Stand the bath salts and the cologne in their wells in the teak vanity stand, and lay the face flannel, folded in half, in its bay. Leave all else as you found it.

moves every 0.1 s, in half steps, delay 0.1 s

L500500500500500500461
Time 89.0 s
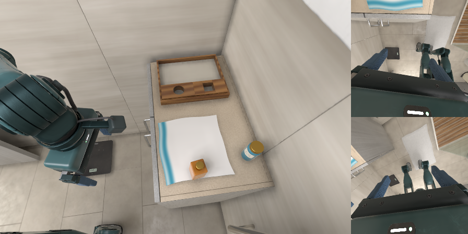C561 R470585187500600500489500401110e439541119 L450595282501600500490500401110e390559322

R488502492 L505504503498500491500e493514504
R469504479 L516510507496502480500e475524508
R449504467 L526516510493504469500e450504502
R439504460 L531520513491506461500
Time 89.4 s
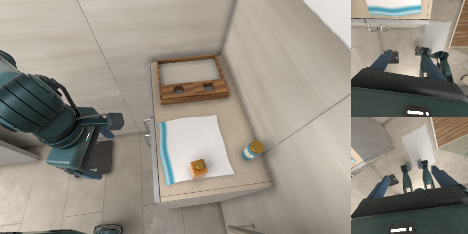C561 R464586183501600500489500401110e437541113 L454597283514599497488499401079e384561323

R433504454 L534522516490506456500
R428506450 L537522519489504452500
R425506450 L537522519489504452500
R432506455 L532518517490504456500
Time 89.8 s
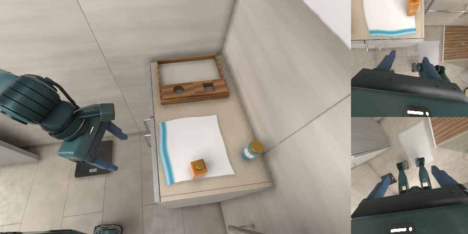C561 R449587172501600501489501401110e431541100 L461602287546588488484496401071e367558320

R443504462e470496457 L526514515492504462500
R459504472 L519510510496504473500
R472502482 L512506508496502483500
R487502490 L507504505498500491500
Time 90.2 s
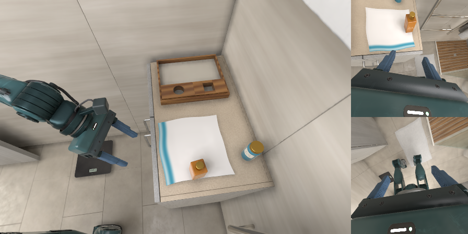C561 R439588166501600501489501401110e426541092 L466604289563576483480495402071e359558318

hold
hold
R500500500
B501502499
B503508496
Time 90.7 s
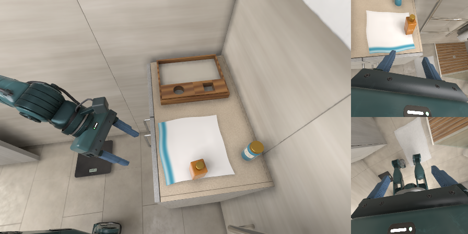C561 R439588166501600500489500401110e426541092 L466604289564575483480495402071e359558318

B506515492
L501502502 B510521489
B512526486
B514530484
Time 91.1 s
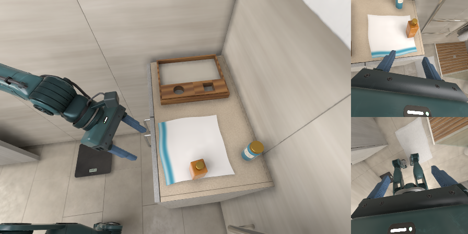C561 R442588171501600500486500401110e427541098 L474604294563575481477495403071e367558326

B515533482
B516534482
B515534482
B514532483
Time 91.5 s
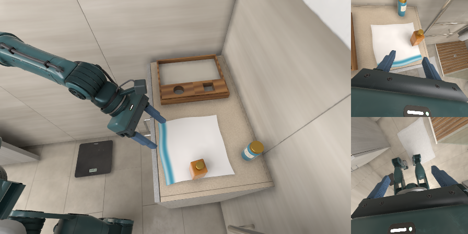C561 R449588180501600500482500402110e430541106 L486605301562575478473495404071e379558337

B512528485
B511523488
B508518491
B505511494
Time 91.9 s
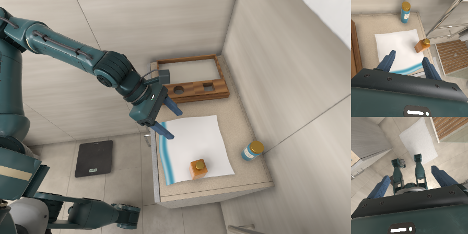C561 R455588188500600500477500403110e433541116 L497605307561575475468495405071e394558349

B502505497
hold
hold
hold
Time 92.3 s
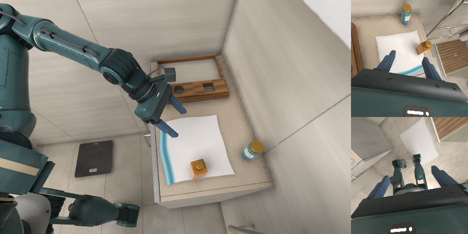C561 R455588188500600500477500403110e433541117 L498604308561575475468495405071e396558350

hold
L525508495501496502500
L549516491502490506500
L574524486502484509500
L588528482503482510500
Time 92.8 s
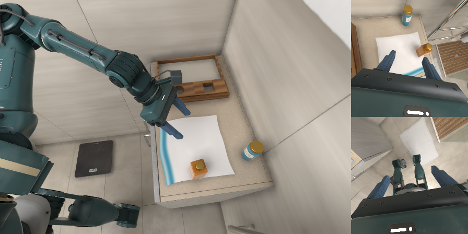C561 R455588189501600500477500403110e433541117 L505607306560577479473495404071e409561352

L596530481505480509500
L597530482505480509500
L596528481505480509500
L597528480505478509500
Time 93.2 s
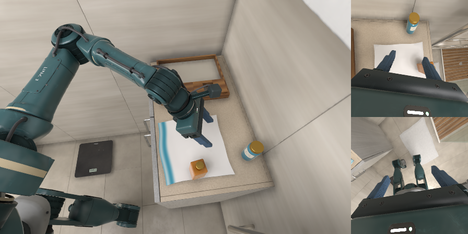C561 R455588189501600500477500403110e433541117 L526613302556582489487496401071e437581350

L597528480505478509500e613580438
L594528479505480509500e603550430
L586522481505484506500e586534432
L573520484505486506500
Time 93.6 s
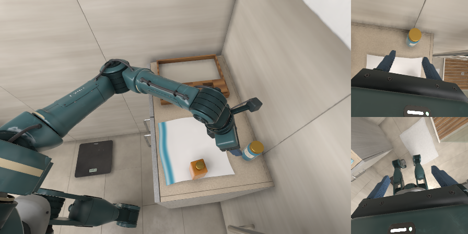C561 R455588189501600500477500403110e433541117 L546619298551586499502498400071e460594336

L554514490504488505500
L536508494503492503500
L519502498
L507500499
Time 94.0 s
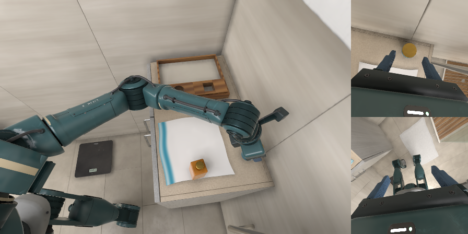C561 R455588189501600500477500403110e433541117 L556622296547588505510500401071e468596328

L501500502
hold
hold
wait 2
L510520502
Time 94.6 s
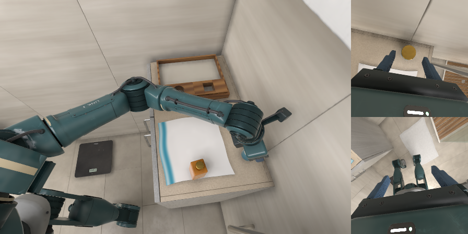C561 R455588189501600500477500403110e433541117 L557622296548588505510500400071e468596328

L518538503
L524550504
L525548505
L519542505
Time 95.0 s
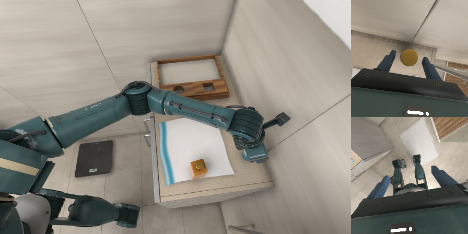C561 R455588189501600500477500403110e433541117 L561631297547588505510500400071e469599325

L515532503
L510516502
L503506500
hold
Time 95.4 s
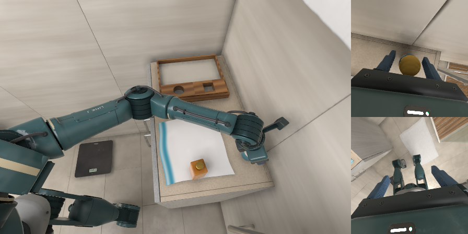C561 R455588189501600500477500403110e433541117 L564636298547588505510500400071e469601324

L500500500500500500460
L500500500500500500460
L500500500500500500460
L500500500500500500460
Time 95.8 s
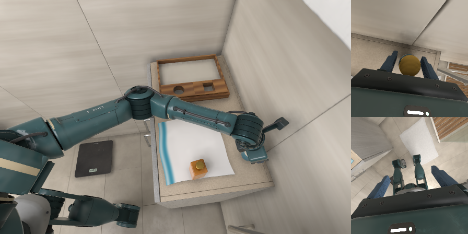C561 R455588189501600500477500403110e433541117 L564636297548588505510500400052e469601324

L500500500500500500460
L500500500500500500460
L500500500500500500490
L500500500500500500490
L500500500500500500490
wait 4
L498472501
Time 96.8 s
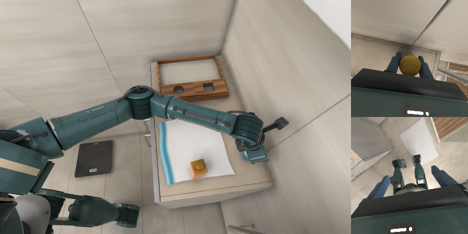C561 R455588189501600500477500403110e433541117 L564636298548588505510500400044e469601324

L497446505
L479430522
L459438541500498503500
L444458561499498506500
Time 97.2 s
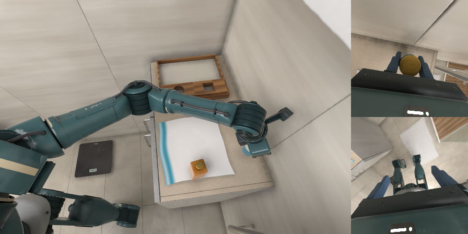C561 R455588188500600500477500403110e433541117 L559624302547588505510500401044e467596328

L435482572498500507500
L430494576498500507500
L429496574499500508500e432464559
L429496574499500508500
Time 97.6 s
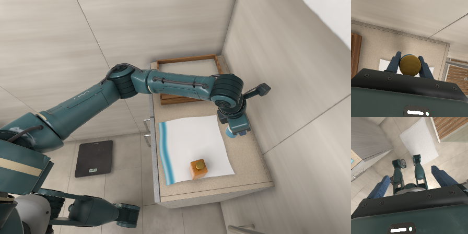C561 R455588189500600500477500403110e433541117 L545621318543590504510500401044e454591341

L429494577498500507500
L430494576498500507500
L429496574501500507500
L429496574501500507500
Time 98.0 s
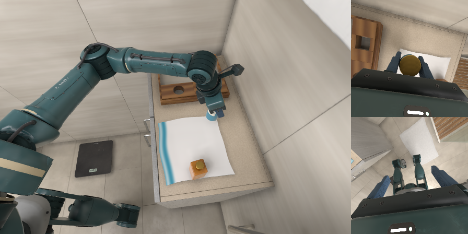C561 R455588189500600500477500403110e433541117 L529620334538592504510500401044e437580350

L429494574499500508500
L430494573498500507500
L433494573499500506500
L440496565499500506500
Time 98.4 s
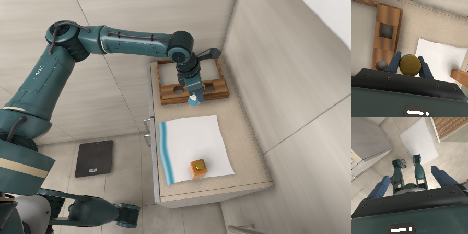C561 R455588189500600500477500403110e433541117 L515620349534594503510500401044e421567353

L450496552499498506500
L464496538
L476498525500500503500
L489498512
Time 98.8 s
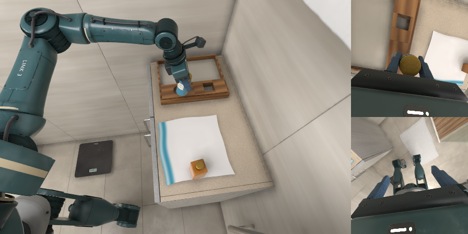C561 R455588189500600500477500403110e433541117 L506619358531595503511499401044e414562353

L497498505501500502500
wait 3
L499500498
hold
hold
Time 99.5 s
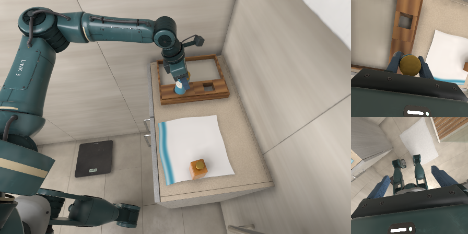C561 R455588189501600500477500403110e433541117 L506619359531595503511500401044e414562353

hold
L494510521
L489522540
L489528537
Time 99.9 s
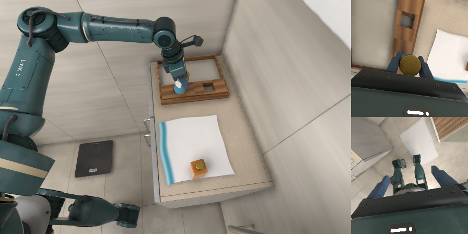C561 R455588189501600500477500403110e433541117 L505622363531595503511500401044e414562353

L493528524
L499524511
L501518504
L506510501
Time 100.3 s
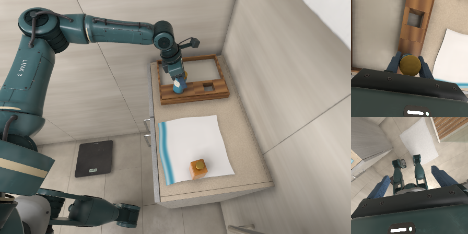C561 R455588189501600500477500403110e433541117 L504627366531595503511500401044e414562353

L507502499
L500502500503500487500
L492506499504500473500
L486514499501500473500
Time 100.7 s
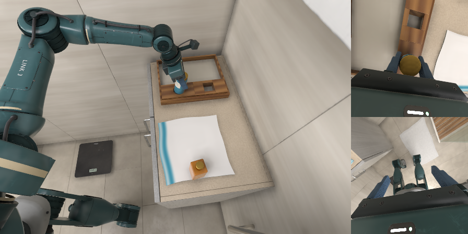C561 R455588189500600500477500403110e433541117 L504628366539592505511501401044e410561352

L487522497500500482500
L494526499501502492500
L497524500
L499514498500500500500
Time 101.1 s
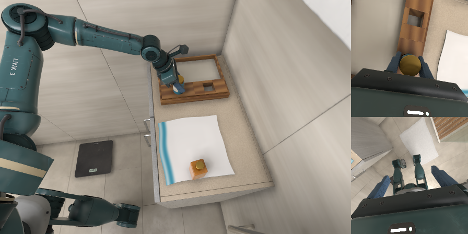C561 R455588189500600500477500403110e433541117 L503633366547588505510500400044e407560352

hold
hold
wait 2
L500500500500500500518
hold
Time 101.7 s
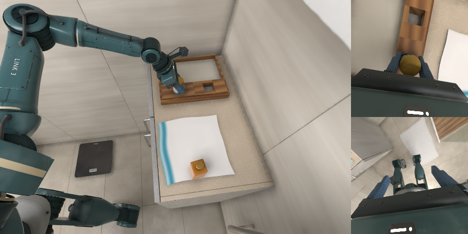C561 R455588189500600500477500403110e433541117 L503634366547588505510500401044e407560352

hold
hold
L500482500
L500452500
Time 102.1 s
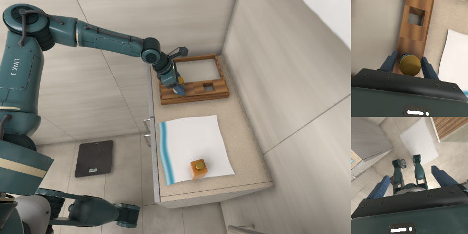C561 R455588189501600500477500403110e433541117 L503634366547588505510500401062e407559352

L501426492500504500500
L504410476501514502500
L509422448501528504506
L511452416501544504500
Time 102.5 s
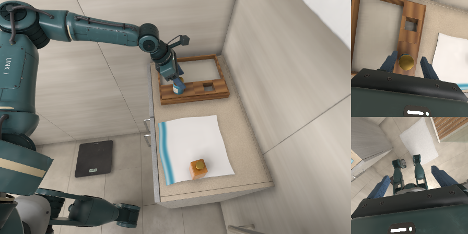C561 R455588189501600500477500403110e433541117 L503617362547588502503501400062e404557351

L513482393501554504500
L514496385502556506500
L516500384502556506500
L514502385504554505500
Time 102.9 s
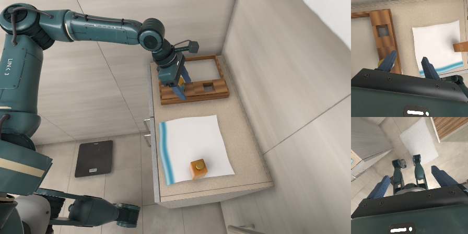C561 R455588189501600500477500403110e433541117 L506613340541590487465502406068e410561352

L512502386504554505500
L511500387502554506500
L512500386502556506500
L511502385502556506500
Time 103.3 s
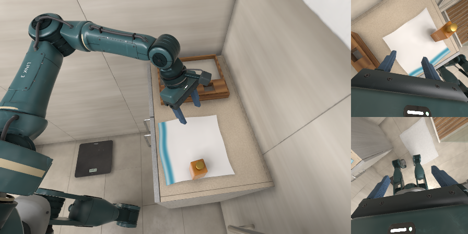C561 R455588189501600500477500403110e433541117 L508613315530592475430503428068e424570353

L511504390502554506500
L510508399501550504500
L508514416501542504500e577550470
L505518437503532503500
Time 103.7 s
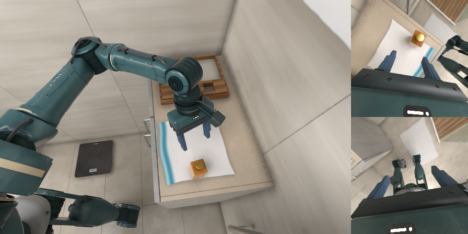C561 R455588189501600500477500403110e433541117 L510615292515594468408501460068e443584348

L502514462501520502500
hold
L500502497500502500500
L500500500
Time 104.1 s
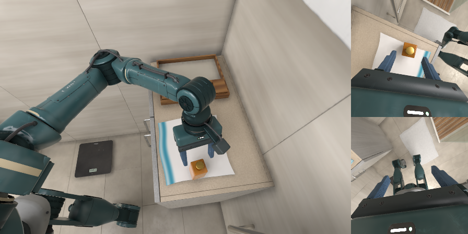C561 R455588189501600500477500403110e433541117 L511617286509594467404500472068e447586345

hold
hold
hold
hold
L502526490
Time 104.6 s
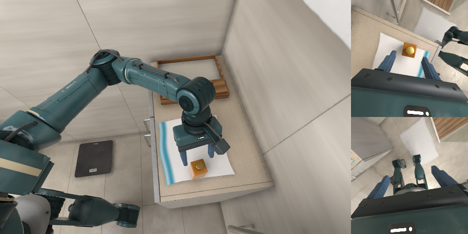C561 R455588189501600500477500403110e433541117 L511617286509594467404500472068e447586345

L506550482
L508564478
L508564478499500498500
L505556481
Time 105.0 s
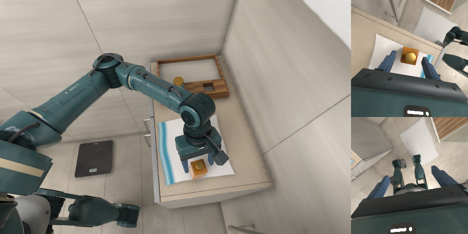C561 R455588189501600500477500403110e433541117 L512628282509594467404500472068e448589344

L503544485
L502524490
hold
hold
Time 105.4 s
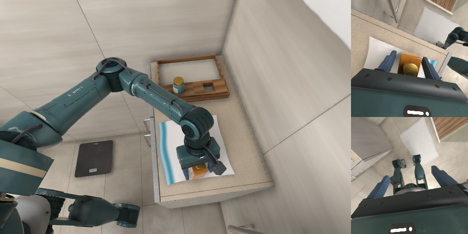C561 R455588189501600500477500403110e433541117 L513635279510594467404500472068e449592343

L500500500500500500460
L500500500500500500460
L500500500500500500460
L500500500500500500460
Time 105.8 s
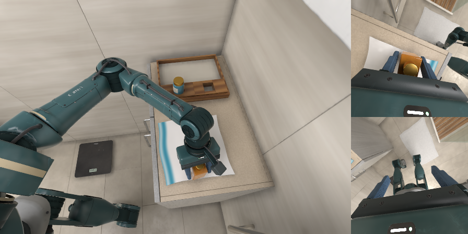C561 R455588189501600500477500403110e433541117 L513635279510594467404500472046e449592343

L500500500500500500460
L500500500500500500490
L500500500500500500490
L500500500500500500490
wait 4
L501472502
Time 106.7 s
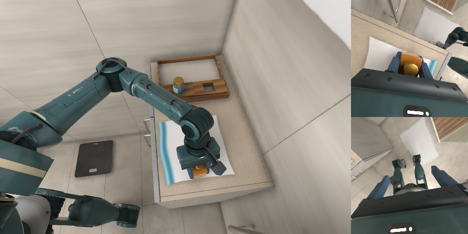C561 R455588189501600500477500403110e433541117 L513635279510594467404500472042e449592343

L502444509500498500500
L510432534501486502500
L515438563504474502500
L522460586504464502500
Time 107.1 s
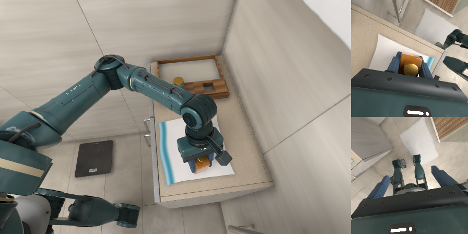C561 R455588189500600500477500403110e433541117 L515623286512594469407500463042e448588345

L523484597507460502500
L526496603507458502500
L526498603507456502500
L524498605507456502500
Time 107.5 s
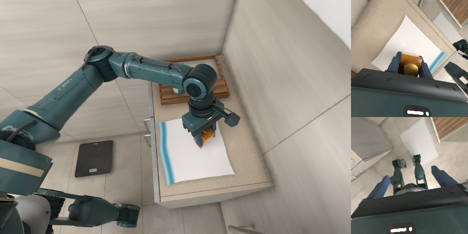C561 R455588189501600500477500403110e433541117 L520621308519596478423500436042e442584348

L524498605508456501500
L524496605508456501500
L523496603507458502500
L523496603507458502500
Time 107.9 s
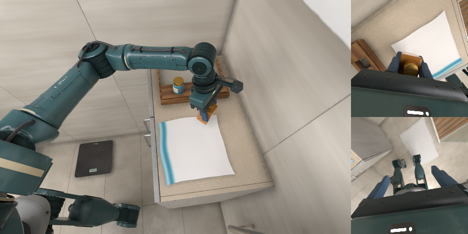C561 R455588189501600500477500403110e433541117 L525620330523597489448503415042e440583349

L523496603507458502500
L523496603508456501500
L523496603508456501500
L523496603508458501500
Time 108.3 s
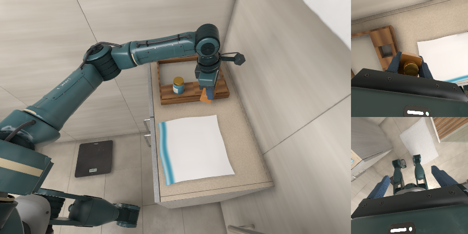C561 R455588189501600500477500403110e433541117 L530620353523597501478507403042e445585347

L523496600508460501500e543502477
L520496587507464502500
L516494573506470501500
L511496551506478501500
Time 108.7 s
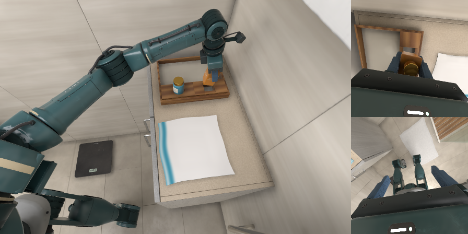C561 R455588189501600500477500403110e433541117 L534620372520597511504510401042e455585341

L508496532504486499500
L506496513503494500500
hold
hold
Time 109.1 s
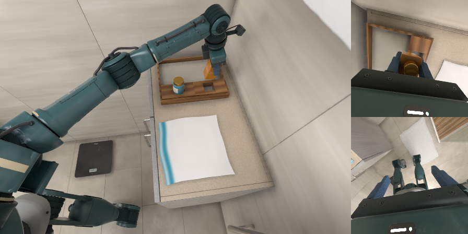C561 R455588189501600500477500403110e433541117 L535619376519597514511512401042e458584339

hold
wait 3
L498510481
L498522463502500499500
L498530463
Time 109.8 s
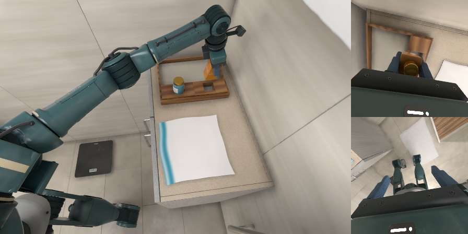C561 R455588189500600500477500403110e433541117 L535620375519597514511512401042e457584340

L498530476
L500524487
L502516493
L505508496
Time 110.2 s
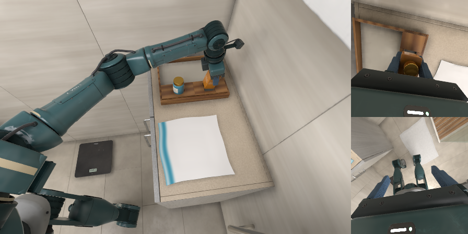C561 R455588189500600500477500403110e433541117 L535627369519597515511513401042e453587342

L506504495499500498500
L500504500493500488500
L493508504485500479500
L488516507485500479500
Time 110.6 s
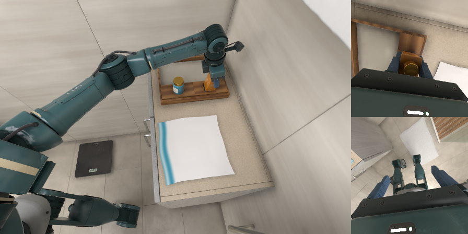C561 R455588189500600500477500403110e433541117 L535629369525596511511508401042e448587345

L489524506489500483500
L494526502
L497522500
L498512501500500500500
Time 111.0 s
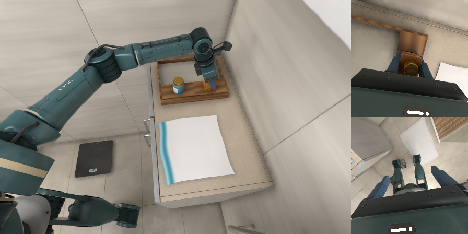C561 R455588189500600500477500403110e433541117 L534634370535594505512500401042e442586348

L498504501
hold
hold
L498504501501500502517
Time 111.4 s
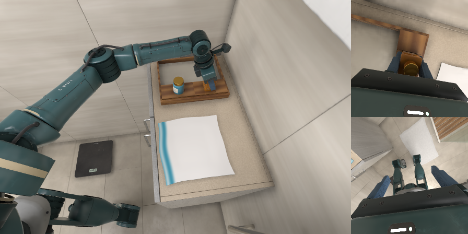C561 R455588188501600500477500403110e433541117 L534634370535594504512500401042e442586348

hold
hold
hold
L502484499
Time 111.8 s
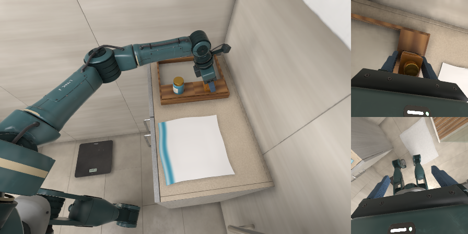C561 R455588189501600500477500403110e433541117 L534635370535594505512501401059e442586348

L502456499
L500430497
L499410493
L496414473500500503495
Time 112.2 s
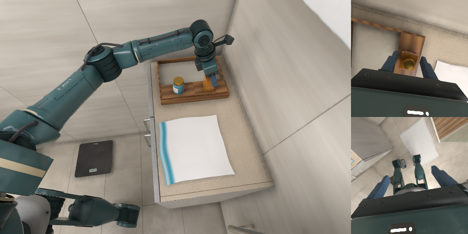C561 R455588189501600500477500403110e433541117 L534621369535594505512500401059e444585347

L489432439498500507500
L483452416496500508500
L481464407495500509500
L480476403495500512500
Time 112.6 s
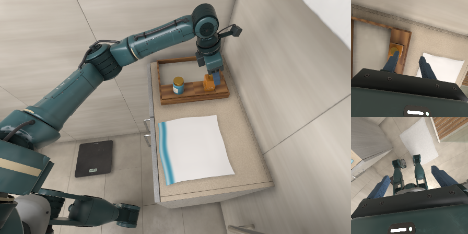C561 R455588189501600500477500403110e433541117 L530609353530595503512499401054e444583347

L479484398495500512500
L477492397495500509500e507502496
L479498396495500509500e515502493
L478502394495500512500e524504488
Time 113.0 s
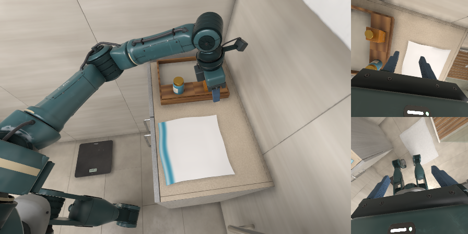C561 R455588189501600500477500403110e433541117 L525607332523597500512497401054e446584346

L479502396495500512500e530512483
L477506397493500511500
L479514398495500509500
L478526401496502511500
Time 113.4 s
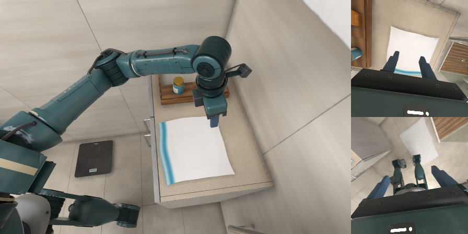C561 R455588189500600500477500403110e433541117 L521608312516599497513495401054e451586343

L479540406495502512500
L481556414493500511500
L482566424495500509500
L484568433495500509500
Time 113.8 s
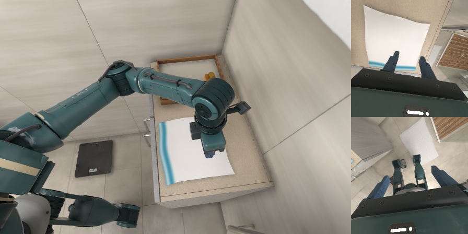C561 R455588189501600500477500403110e433541117 L517619291507600494513493401054e458593337

L486564439495500509500
L488554451496500508500
L491540464
L495524478500500503500
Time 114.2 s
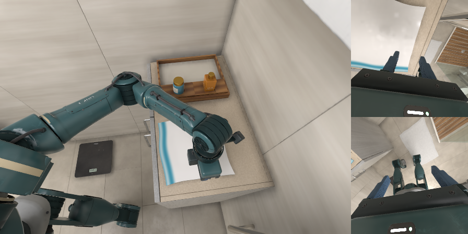C561 R455588189501600500477500403110e433541117 L514631280501600491513491401054e461598334

L498510491498500501500
hold
hold
hold
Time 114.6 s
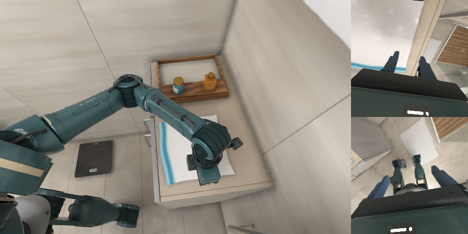C561 R455588189501600500477500403110e433541117 L514632279501600491513491401054e461599333

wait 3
L500518500500502500500
L498538501
L498548501500502500500
L498548501
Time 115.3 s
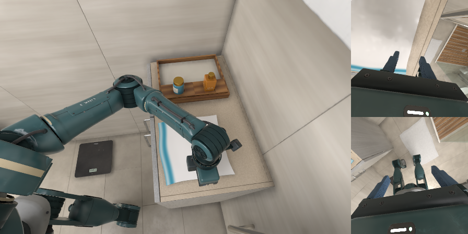C561 R455588189501600500477500403110e433541117 L514638279501600491512491401054e459601334

L498544501500502500500
L499534498
L502520477504502499500
L504510458511500501500
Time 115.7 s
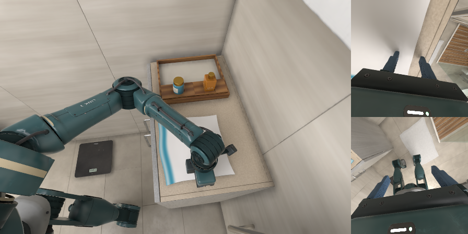C561 R455588189501600500477500403110e433541117 L514645279501600491511491401054e459603333

L505510444517500502500
L505512444523500502500e551510440
L503516453538500505500e562490428
L502520465553502508500e569474417
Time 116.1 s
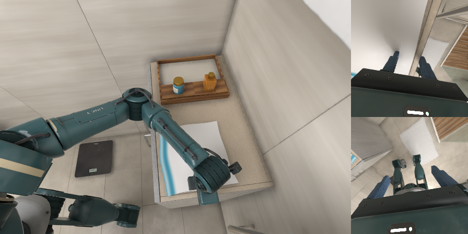C561 R455588189501600500477500403110e433541117 L515647269499600507511507401054e471604320

L502520475562502509500e569466404
L502520477563500508500e561460398
L502518480556500505500e553452397
L503514485549502503500e541446404
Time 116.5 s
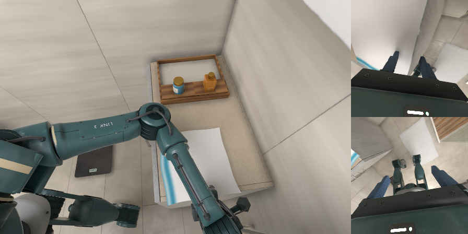C561 R455588189501600500477500403110e433541117 L515650263494586551509551414054e484596298

L503510487538502502500e526460419
L502506493525500502500e516474438
L501492502513500503500e509470470
L500480510503500500500e504460499
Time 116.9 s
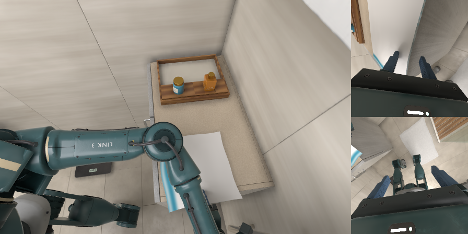C561 R455588189501600500477500403110e433541117 L516651262492570571507572431054e488588285

L499472514e503458510
L498470517e501462514
L499472511e500466510
L501474504500498500460e501474504
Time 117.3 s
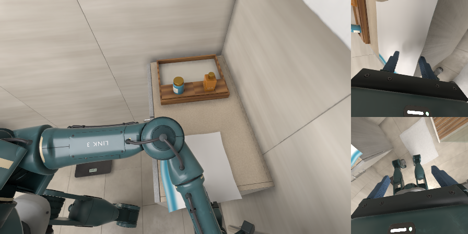C561 R455588189500600500477500403110e433541117 L515645264492570571507572431054e488580288

L500482500500498500460e498482501
L500494500500500500460
L500500500500500500461
hold
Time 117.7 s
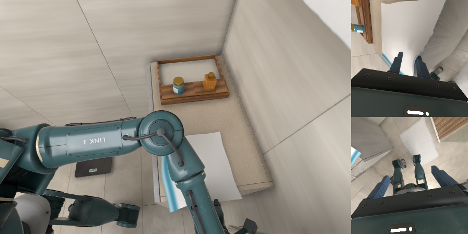C561 R455588189500600500477500403110e433541117 L515642265492570571508572431030e488578288

hold
hold
hold
hold
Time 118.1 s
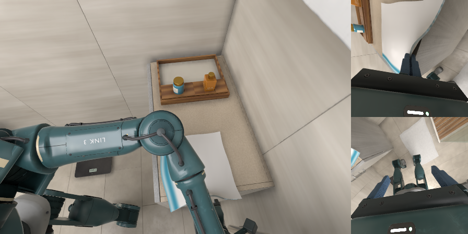C561 R455588189501600500477500403110e433541117 L515642265492570571508572431003e488578288

hold
hold
L500502503483498498500e495478525
L498502507462496495500
L498498510445492493500e474472597
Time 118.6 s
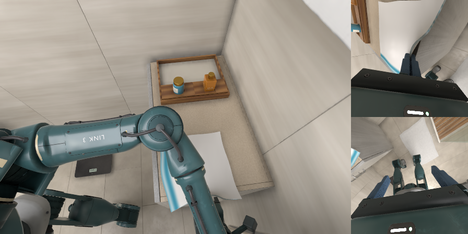C561 R455588188500600500477500403110e433541117 L515643265492575565509566425003e488576290

L498496510436492491500
L497486513431494489500
L495476519434498489500
L494466531450500492500
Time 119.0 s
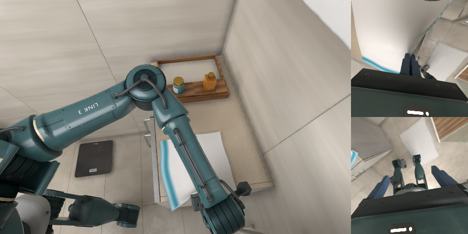C561 R455588189500600500477500403110e433541117 L514640268497598518516518403003e476573320

L495460541468500495500
L492464550477500498500
L490474560479500497500
L489490569479500497500
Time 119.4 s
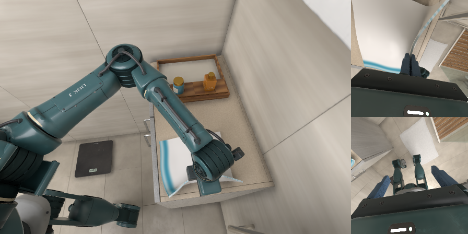C561 R455588188500600500477500403110e433541117 L513632279501600498516497401003e462574336

L488502570477500498500
L486512571480500498500
L487516573485498497500
L487520573486498499500
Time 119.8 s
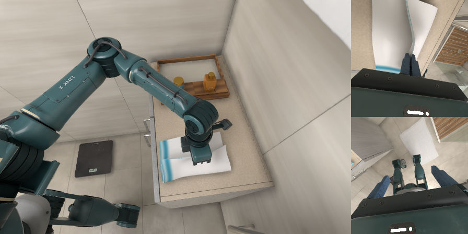C561 R455588189500600500477500403110e433541117 L510634295503599483516483403003e447577346

L487522573486500499500
L488522570487500497500
L488522564490500498500
L492520553492500499500
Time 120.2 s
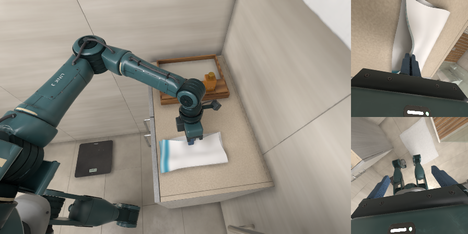C561 R455588189501600500477500403110e433541117 L507639310505597474516474405003e435579351

L493516539493500498530
L497508521496500498500
hold
hold
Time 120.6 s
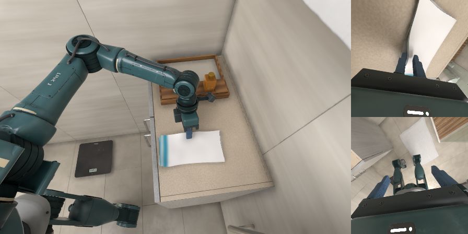C561 R455588189501600500477500403110e433541117 L507641315505596471516471406027e432579352

hold
hold
L498496501
L499474508
L499450514501496502500
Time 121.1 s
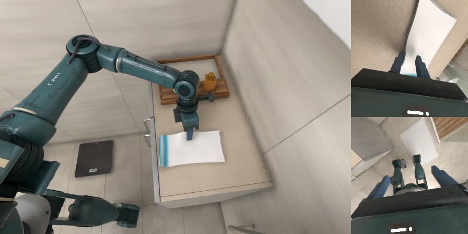C561 R455588189501600500477500403110e433541117 L506641315505596471516471406033e432579352

L501450507504478505500
L503464495506456508540
L506480485508440509540
L506492479509432511540
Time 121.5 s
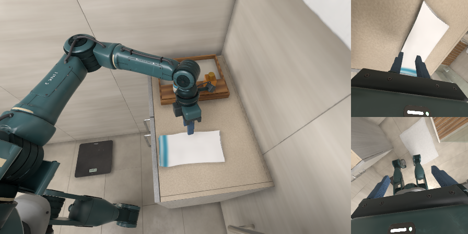C561 R455588189501600500477500403110e433541117 L507631316507597476538475411038e432579352

L507500476509430514540
L505504475509430514540
L505504475509428511540
L505502475509428511540
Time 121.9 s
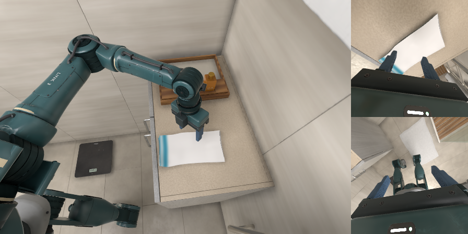C561 R455588189501600500477500403110e433541117 L508631311508599485575484435069e435578351

L504502473510430512500
Re501500502 L504502473510430512500e540490483
L504502476509436511500
L505500481506446508500
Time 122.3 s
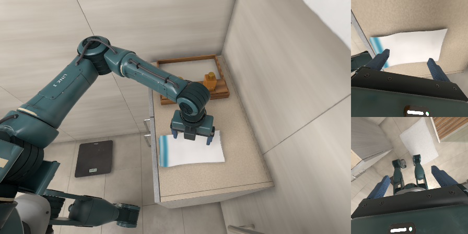C561 R455588189501600500477500403110e433541117 L509631305504600497599496488109e445577347

L501504486504462507500
L500502490504474505500
L501500494501486502500
hold
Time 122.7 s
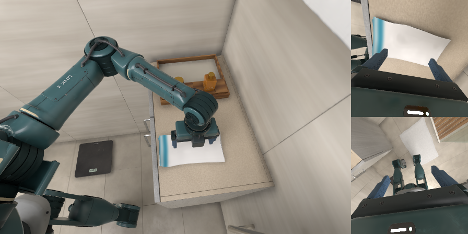C561 R455588189501600500477500403110e433541117 L509632302500600501599500514109e448577345

hold
hold
hold
L494522508500502500500
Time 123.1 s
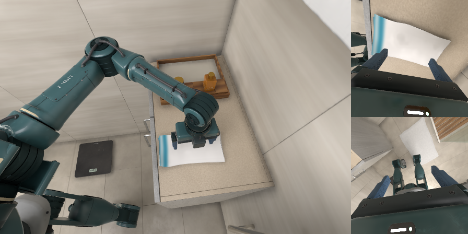C561 R455588189501600500477500403110e433541117 L509631302500600500599500514109e448577345

L489542515500504500500
L489550515
L494548508500502500500
L495544504
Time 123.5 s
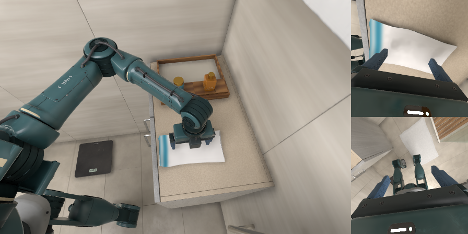C561 R455588189501600500477500403110e433541117 L508640304500600500599500513109e446578346

L498536501500504500500
L500520497500518500500
L501508492500538500500
L501508489500556500500
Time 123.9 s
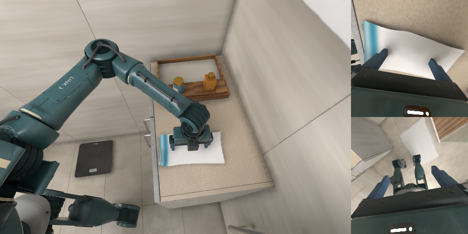C561 R455588188501600500477500403110e433541117 L507645304500600500600500504109e446579346

L500508487498570501500
L500506487498576501500
L501506486500576503500e512496495
L502508483501576502500e516496494
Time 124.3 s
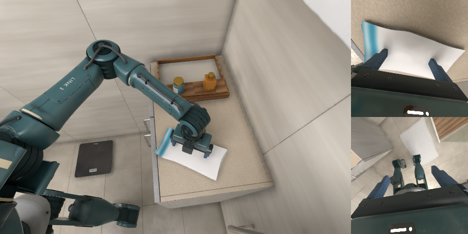C561 R455588189501600500477500403110e433541117 L508645301500600500586500449109e448579345

L502508477500576500500e515496493
L502506467498578501500
L504506458500576503500
L504508455501570502500
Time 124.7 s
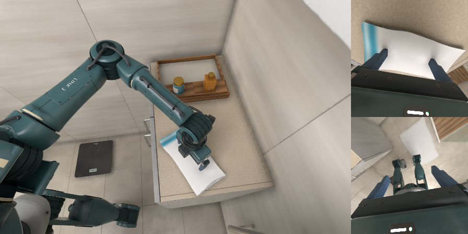C561 R455588189501600500477500403110e433541117 L509645295500600500547500412109e452579343

L503508456500562500500
L500506466498550501500
L501502476500536503500
L502482477504520502500
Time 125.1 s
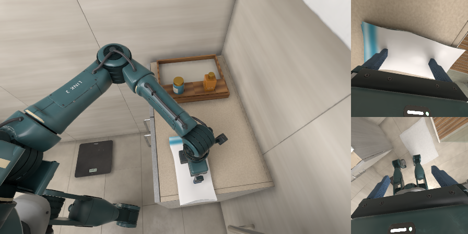C561 R455588189501600500477500403110e433541117 L509645289501600500515500401109e456579341

L503462472508508501490
L505466444520502502490e559480449
L509484417532500505460e592476411
L512496405539500504466
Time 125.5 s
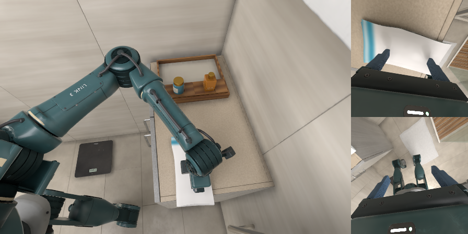C561 R455588189501600500477500403110e433541117 L510640277498599514509514401099e469575329

L511500406541500503500
L507512424551500505500
L504528448560500507500e565502343
L502536475562502506500e543492354
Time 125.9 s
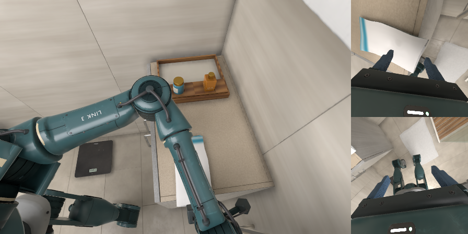C561 R455588189501600500477500403110e433541117 L512642261494586550508550414072e486575299

L500528500554502502500e524496382
L498512523533500502500e508500450
L496498537514500501500e498492507
L499480530
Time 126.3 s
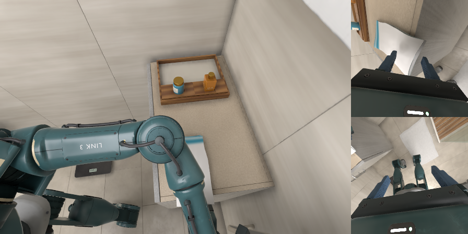C561 R455588189500600500477500403110e433541117 L512646264493569572507572431066e489574285

L497470513500500500460
L498478501498500501460
L500492500500500500460
L501500502500500500460
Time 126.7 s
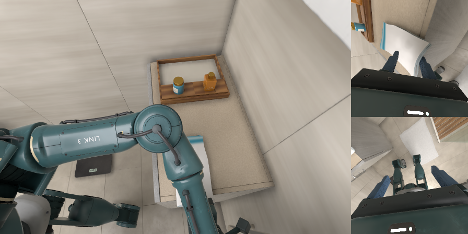C561 R455588189501600500477500403110e433541117 L511641265493569572507572431046e488571288

L500500500500500500460
L500500500500500500463
hold
hold
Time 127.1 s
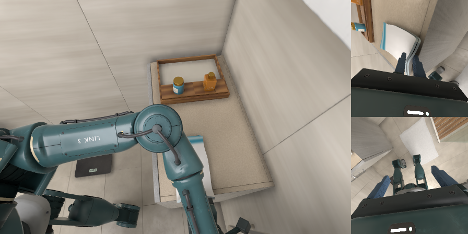C561 R455588189501600500477500403110e433541117 L511641266493569572507572431010e488571288

hold
hold
hold
hold
L500488510477500498500
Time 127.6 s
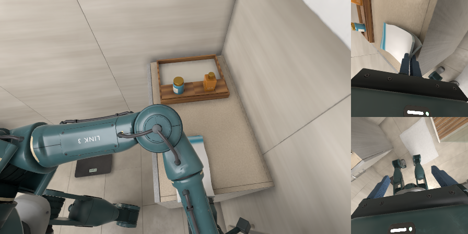C561 R455588189501600500477500403110e433541117 L511641266493569572507572431005e488571288

L498472520458500496500
L495454532448504494500
L495444541452512493500
L495428556477526491500
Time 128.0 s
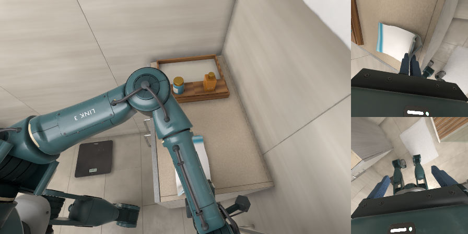C561 R455588189500600500477500403110e433541117 L511633272499589545505545411005e479565312

L493418568504540489500
L493414570517546486500e443468565
L494412572520546486500e437474565
L499412574521546485500e433488563
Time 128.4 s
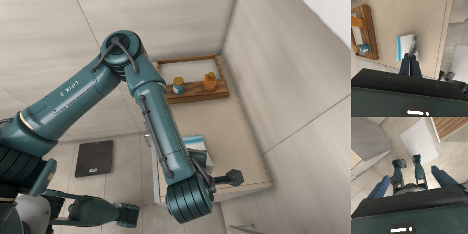C561 R455588188500600500477500403110e433541117 L509614287523585547482551416005e466559328

L506414573521546485500e427502565
L517416571520544486500
L530418571517538489500
L543424571515530490500
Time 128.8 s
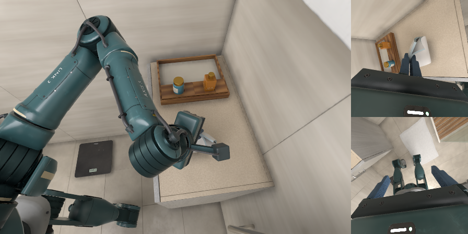C561 R455588189500600500477500403110e433541117 L513596302546575547464564432005e451562342

L554430569514526491500
L562436568512524493500
L564442572509522492500
L563454580509522492500
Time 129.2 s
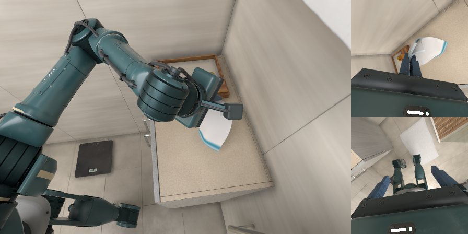C561 R455588189501600500477500403110e433541117 L525582318558569543457571444005e444566346

L558464587511524491500
L552478595511524491500
L547488598511524491500
L543494599511522491500
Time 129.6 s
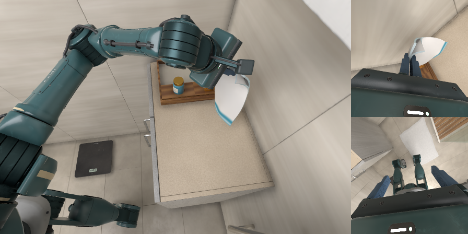C561 R455588189501600500477500403110e433541117 L536577338569562537453577457005e438572350

L540498599509522492500
L540498602509522492500
L540500602509522492500
L534500601509522492500
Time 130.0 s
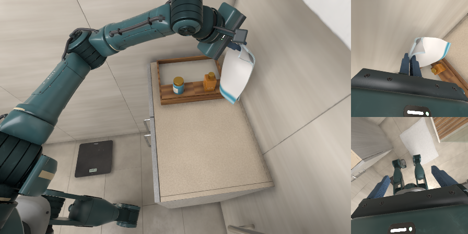C561 R455588189501600500477500403110e433541117 L544576357576557530452581468005e435575351

L527500602511522491500
L518502604511522491500
L511504605509522492500
L503504604509522492500
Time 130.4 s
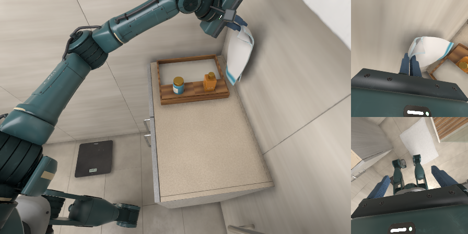C561 R455588189501600500477500403110e433541117 L549577382584551520452586483005e436575350

L496506599509522492500e528472487
L488526580508518494500e520480489
L480544558506512495500
L464568529504506507500
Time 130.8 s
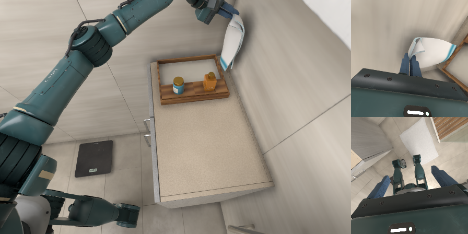C561 R455588188500600500477500403110e433541117 L546582400588546511454589493005e440572349

L447578505499502521500
L434580492498500533500
L424580490496500539500
L421580490495502541500
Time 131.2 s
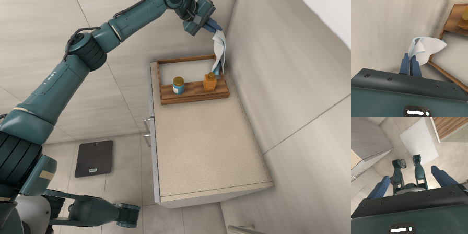C561 R455588189501600500477500403110e433541117 L533599400577564510437577492005e431579352

L420578491493500542500
L421576490495500541500
L424570490495500538500
L424568490495500538500
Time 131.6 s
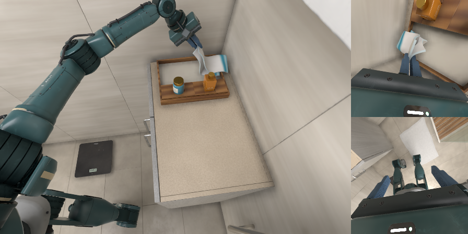C561 R455588189500600500477500403110e433541117 L516616398556583507418556490005e424584353

L424568490495500535500
L426566491495500535500e479518499
L426562491495500535500
L434552492498500523500
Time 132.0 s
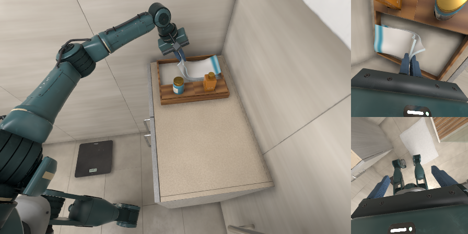C561 R455588189500600500477500403110e433541117 L500630396533594504406533489005e419588353

L441546491498500510500
L451536494
L461528496
L476518496
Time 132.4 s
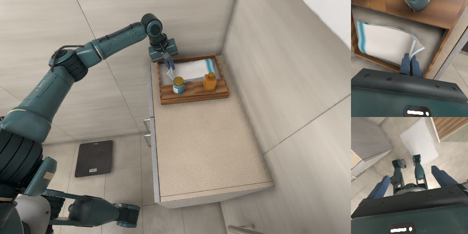C561 R455588189501600500477500403110e433541117 L490638394530595504405530488005e410593353

hold
hold
hold
L500500500501500502528
hold
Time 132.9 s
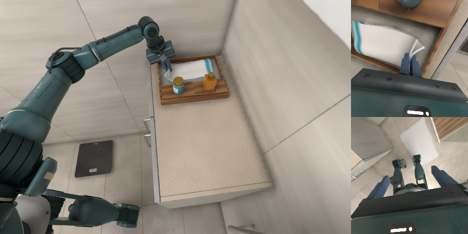C561 R455588189501600500477500403110e433541117 L489639394530595504405530488005e409593353

hold
L500500500
hold
hold
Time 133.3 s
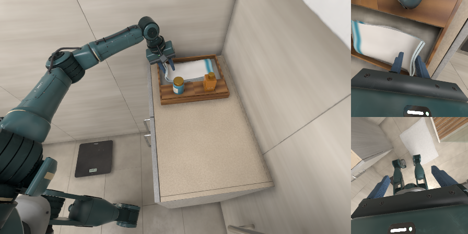C561 R455588189501600500477500403110e433541117 L488639394529596504405529489033e409593353

L497490500
L489470499498500501500
L486448499e496502498
L489430499
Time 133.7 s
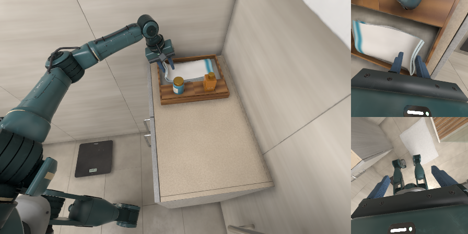C561 R455588189501600500477500403110e433541117 L487634394529596504405529488033e408593353

L495420491
L498416473
L500422456500500500540
L497438446500500500540
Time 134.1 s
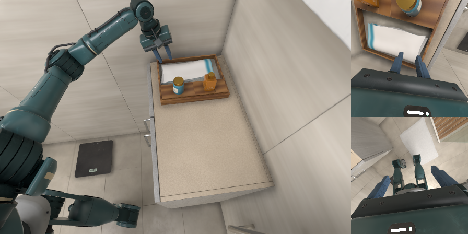C561 R455588189501600500477500403110e433541117 L486617390529596504405529488033e409591353

L494456445500500500540e497506500
L496468457498500501540e502508499
L499480470498502501540
L501492486500502500540
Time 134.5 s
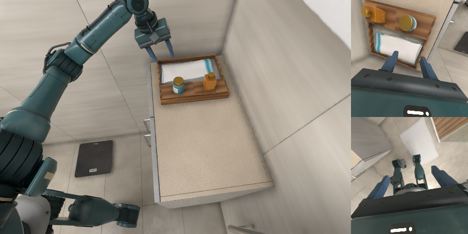C561 R455588189500600500477500403110e433541117 L485608380529596504405529488067e408592353

L500498497500500500538
hold
hold
hold
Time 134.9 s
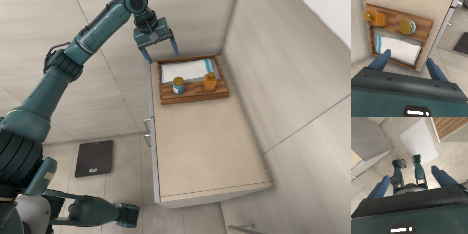C561 R455588189501600500477500403110e433541117 L485607379529596504405529489099e408592353

hold
hold
hold
hold
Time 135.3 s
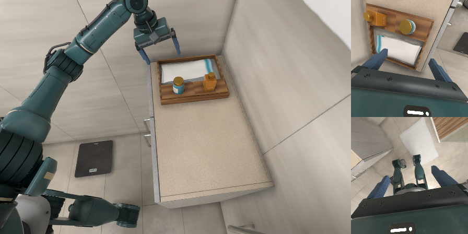C561 R455588189501600500477500403110e433541117 L485607379529596504405529489110e408592353

hold
hold
hold
hold
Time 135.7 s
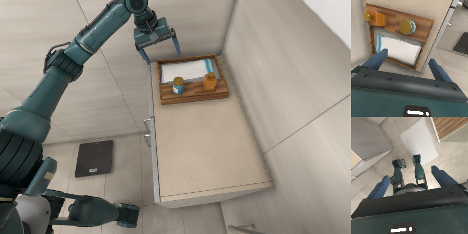C561 R455588189501600500477500403110e433541117 L485607379529596504405529489110e408592353

hold
hold
hold
hold
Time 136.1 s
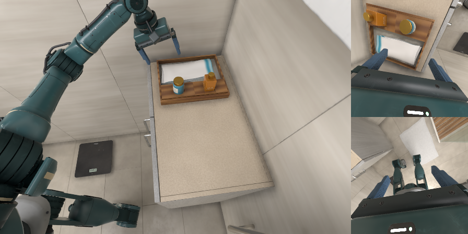C561 R455588189501600500477500403110e433541117 L485607379529596504405529489110e408592353

done
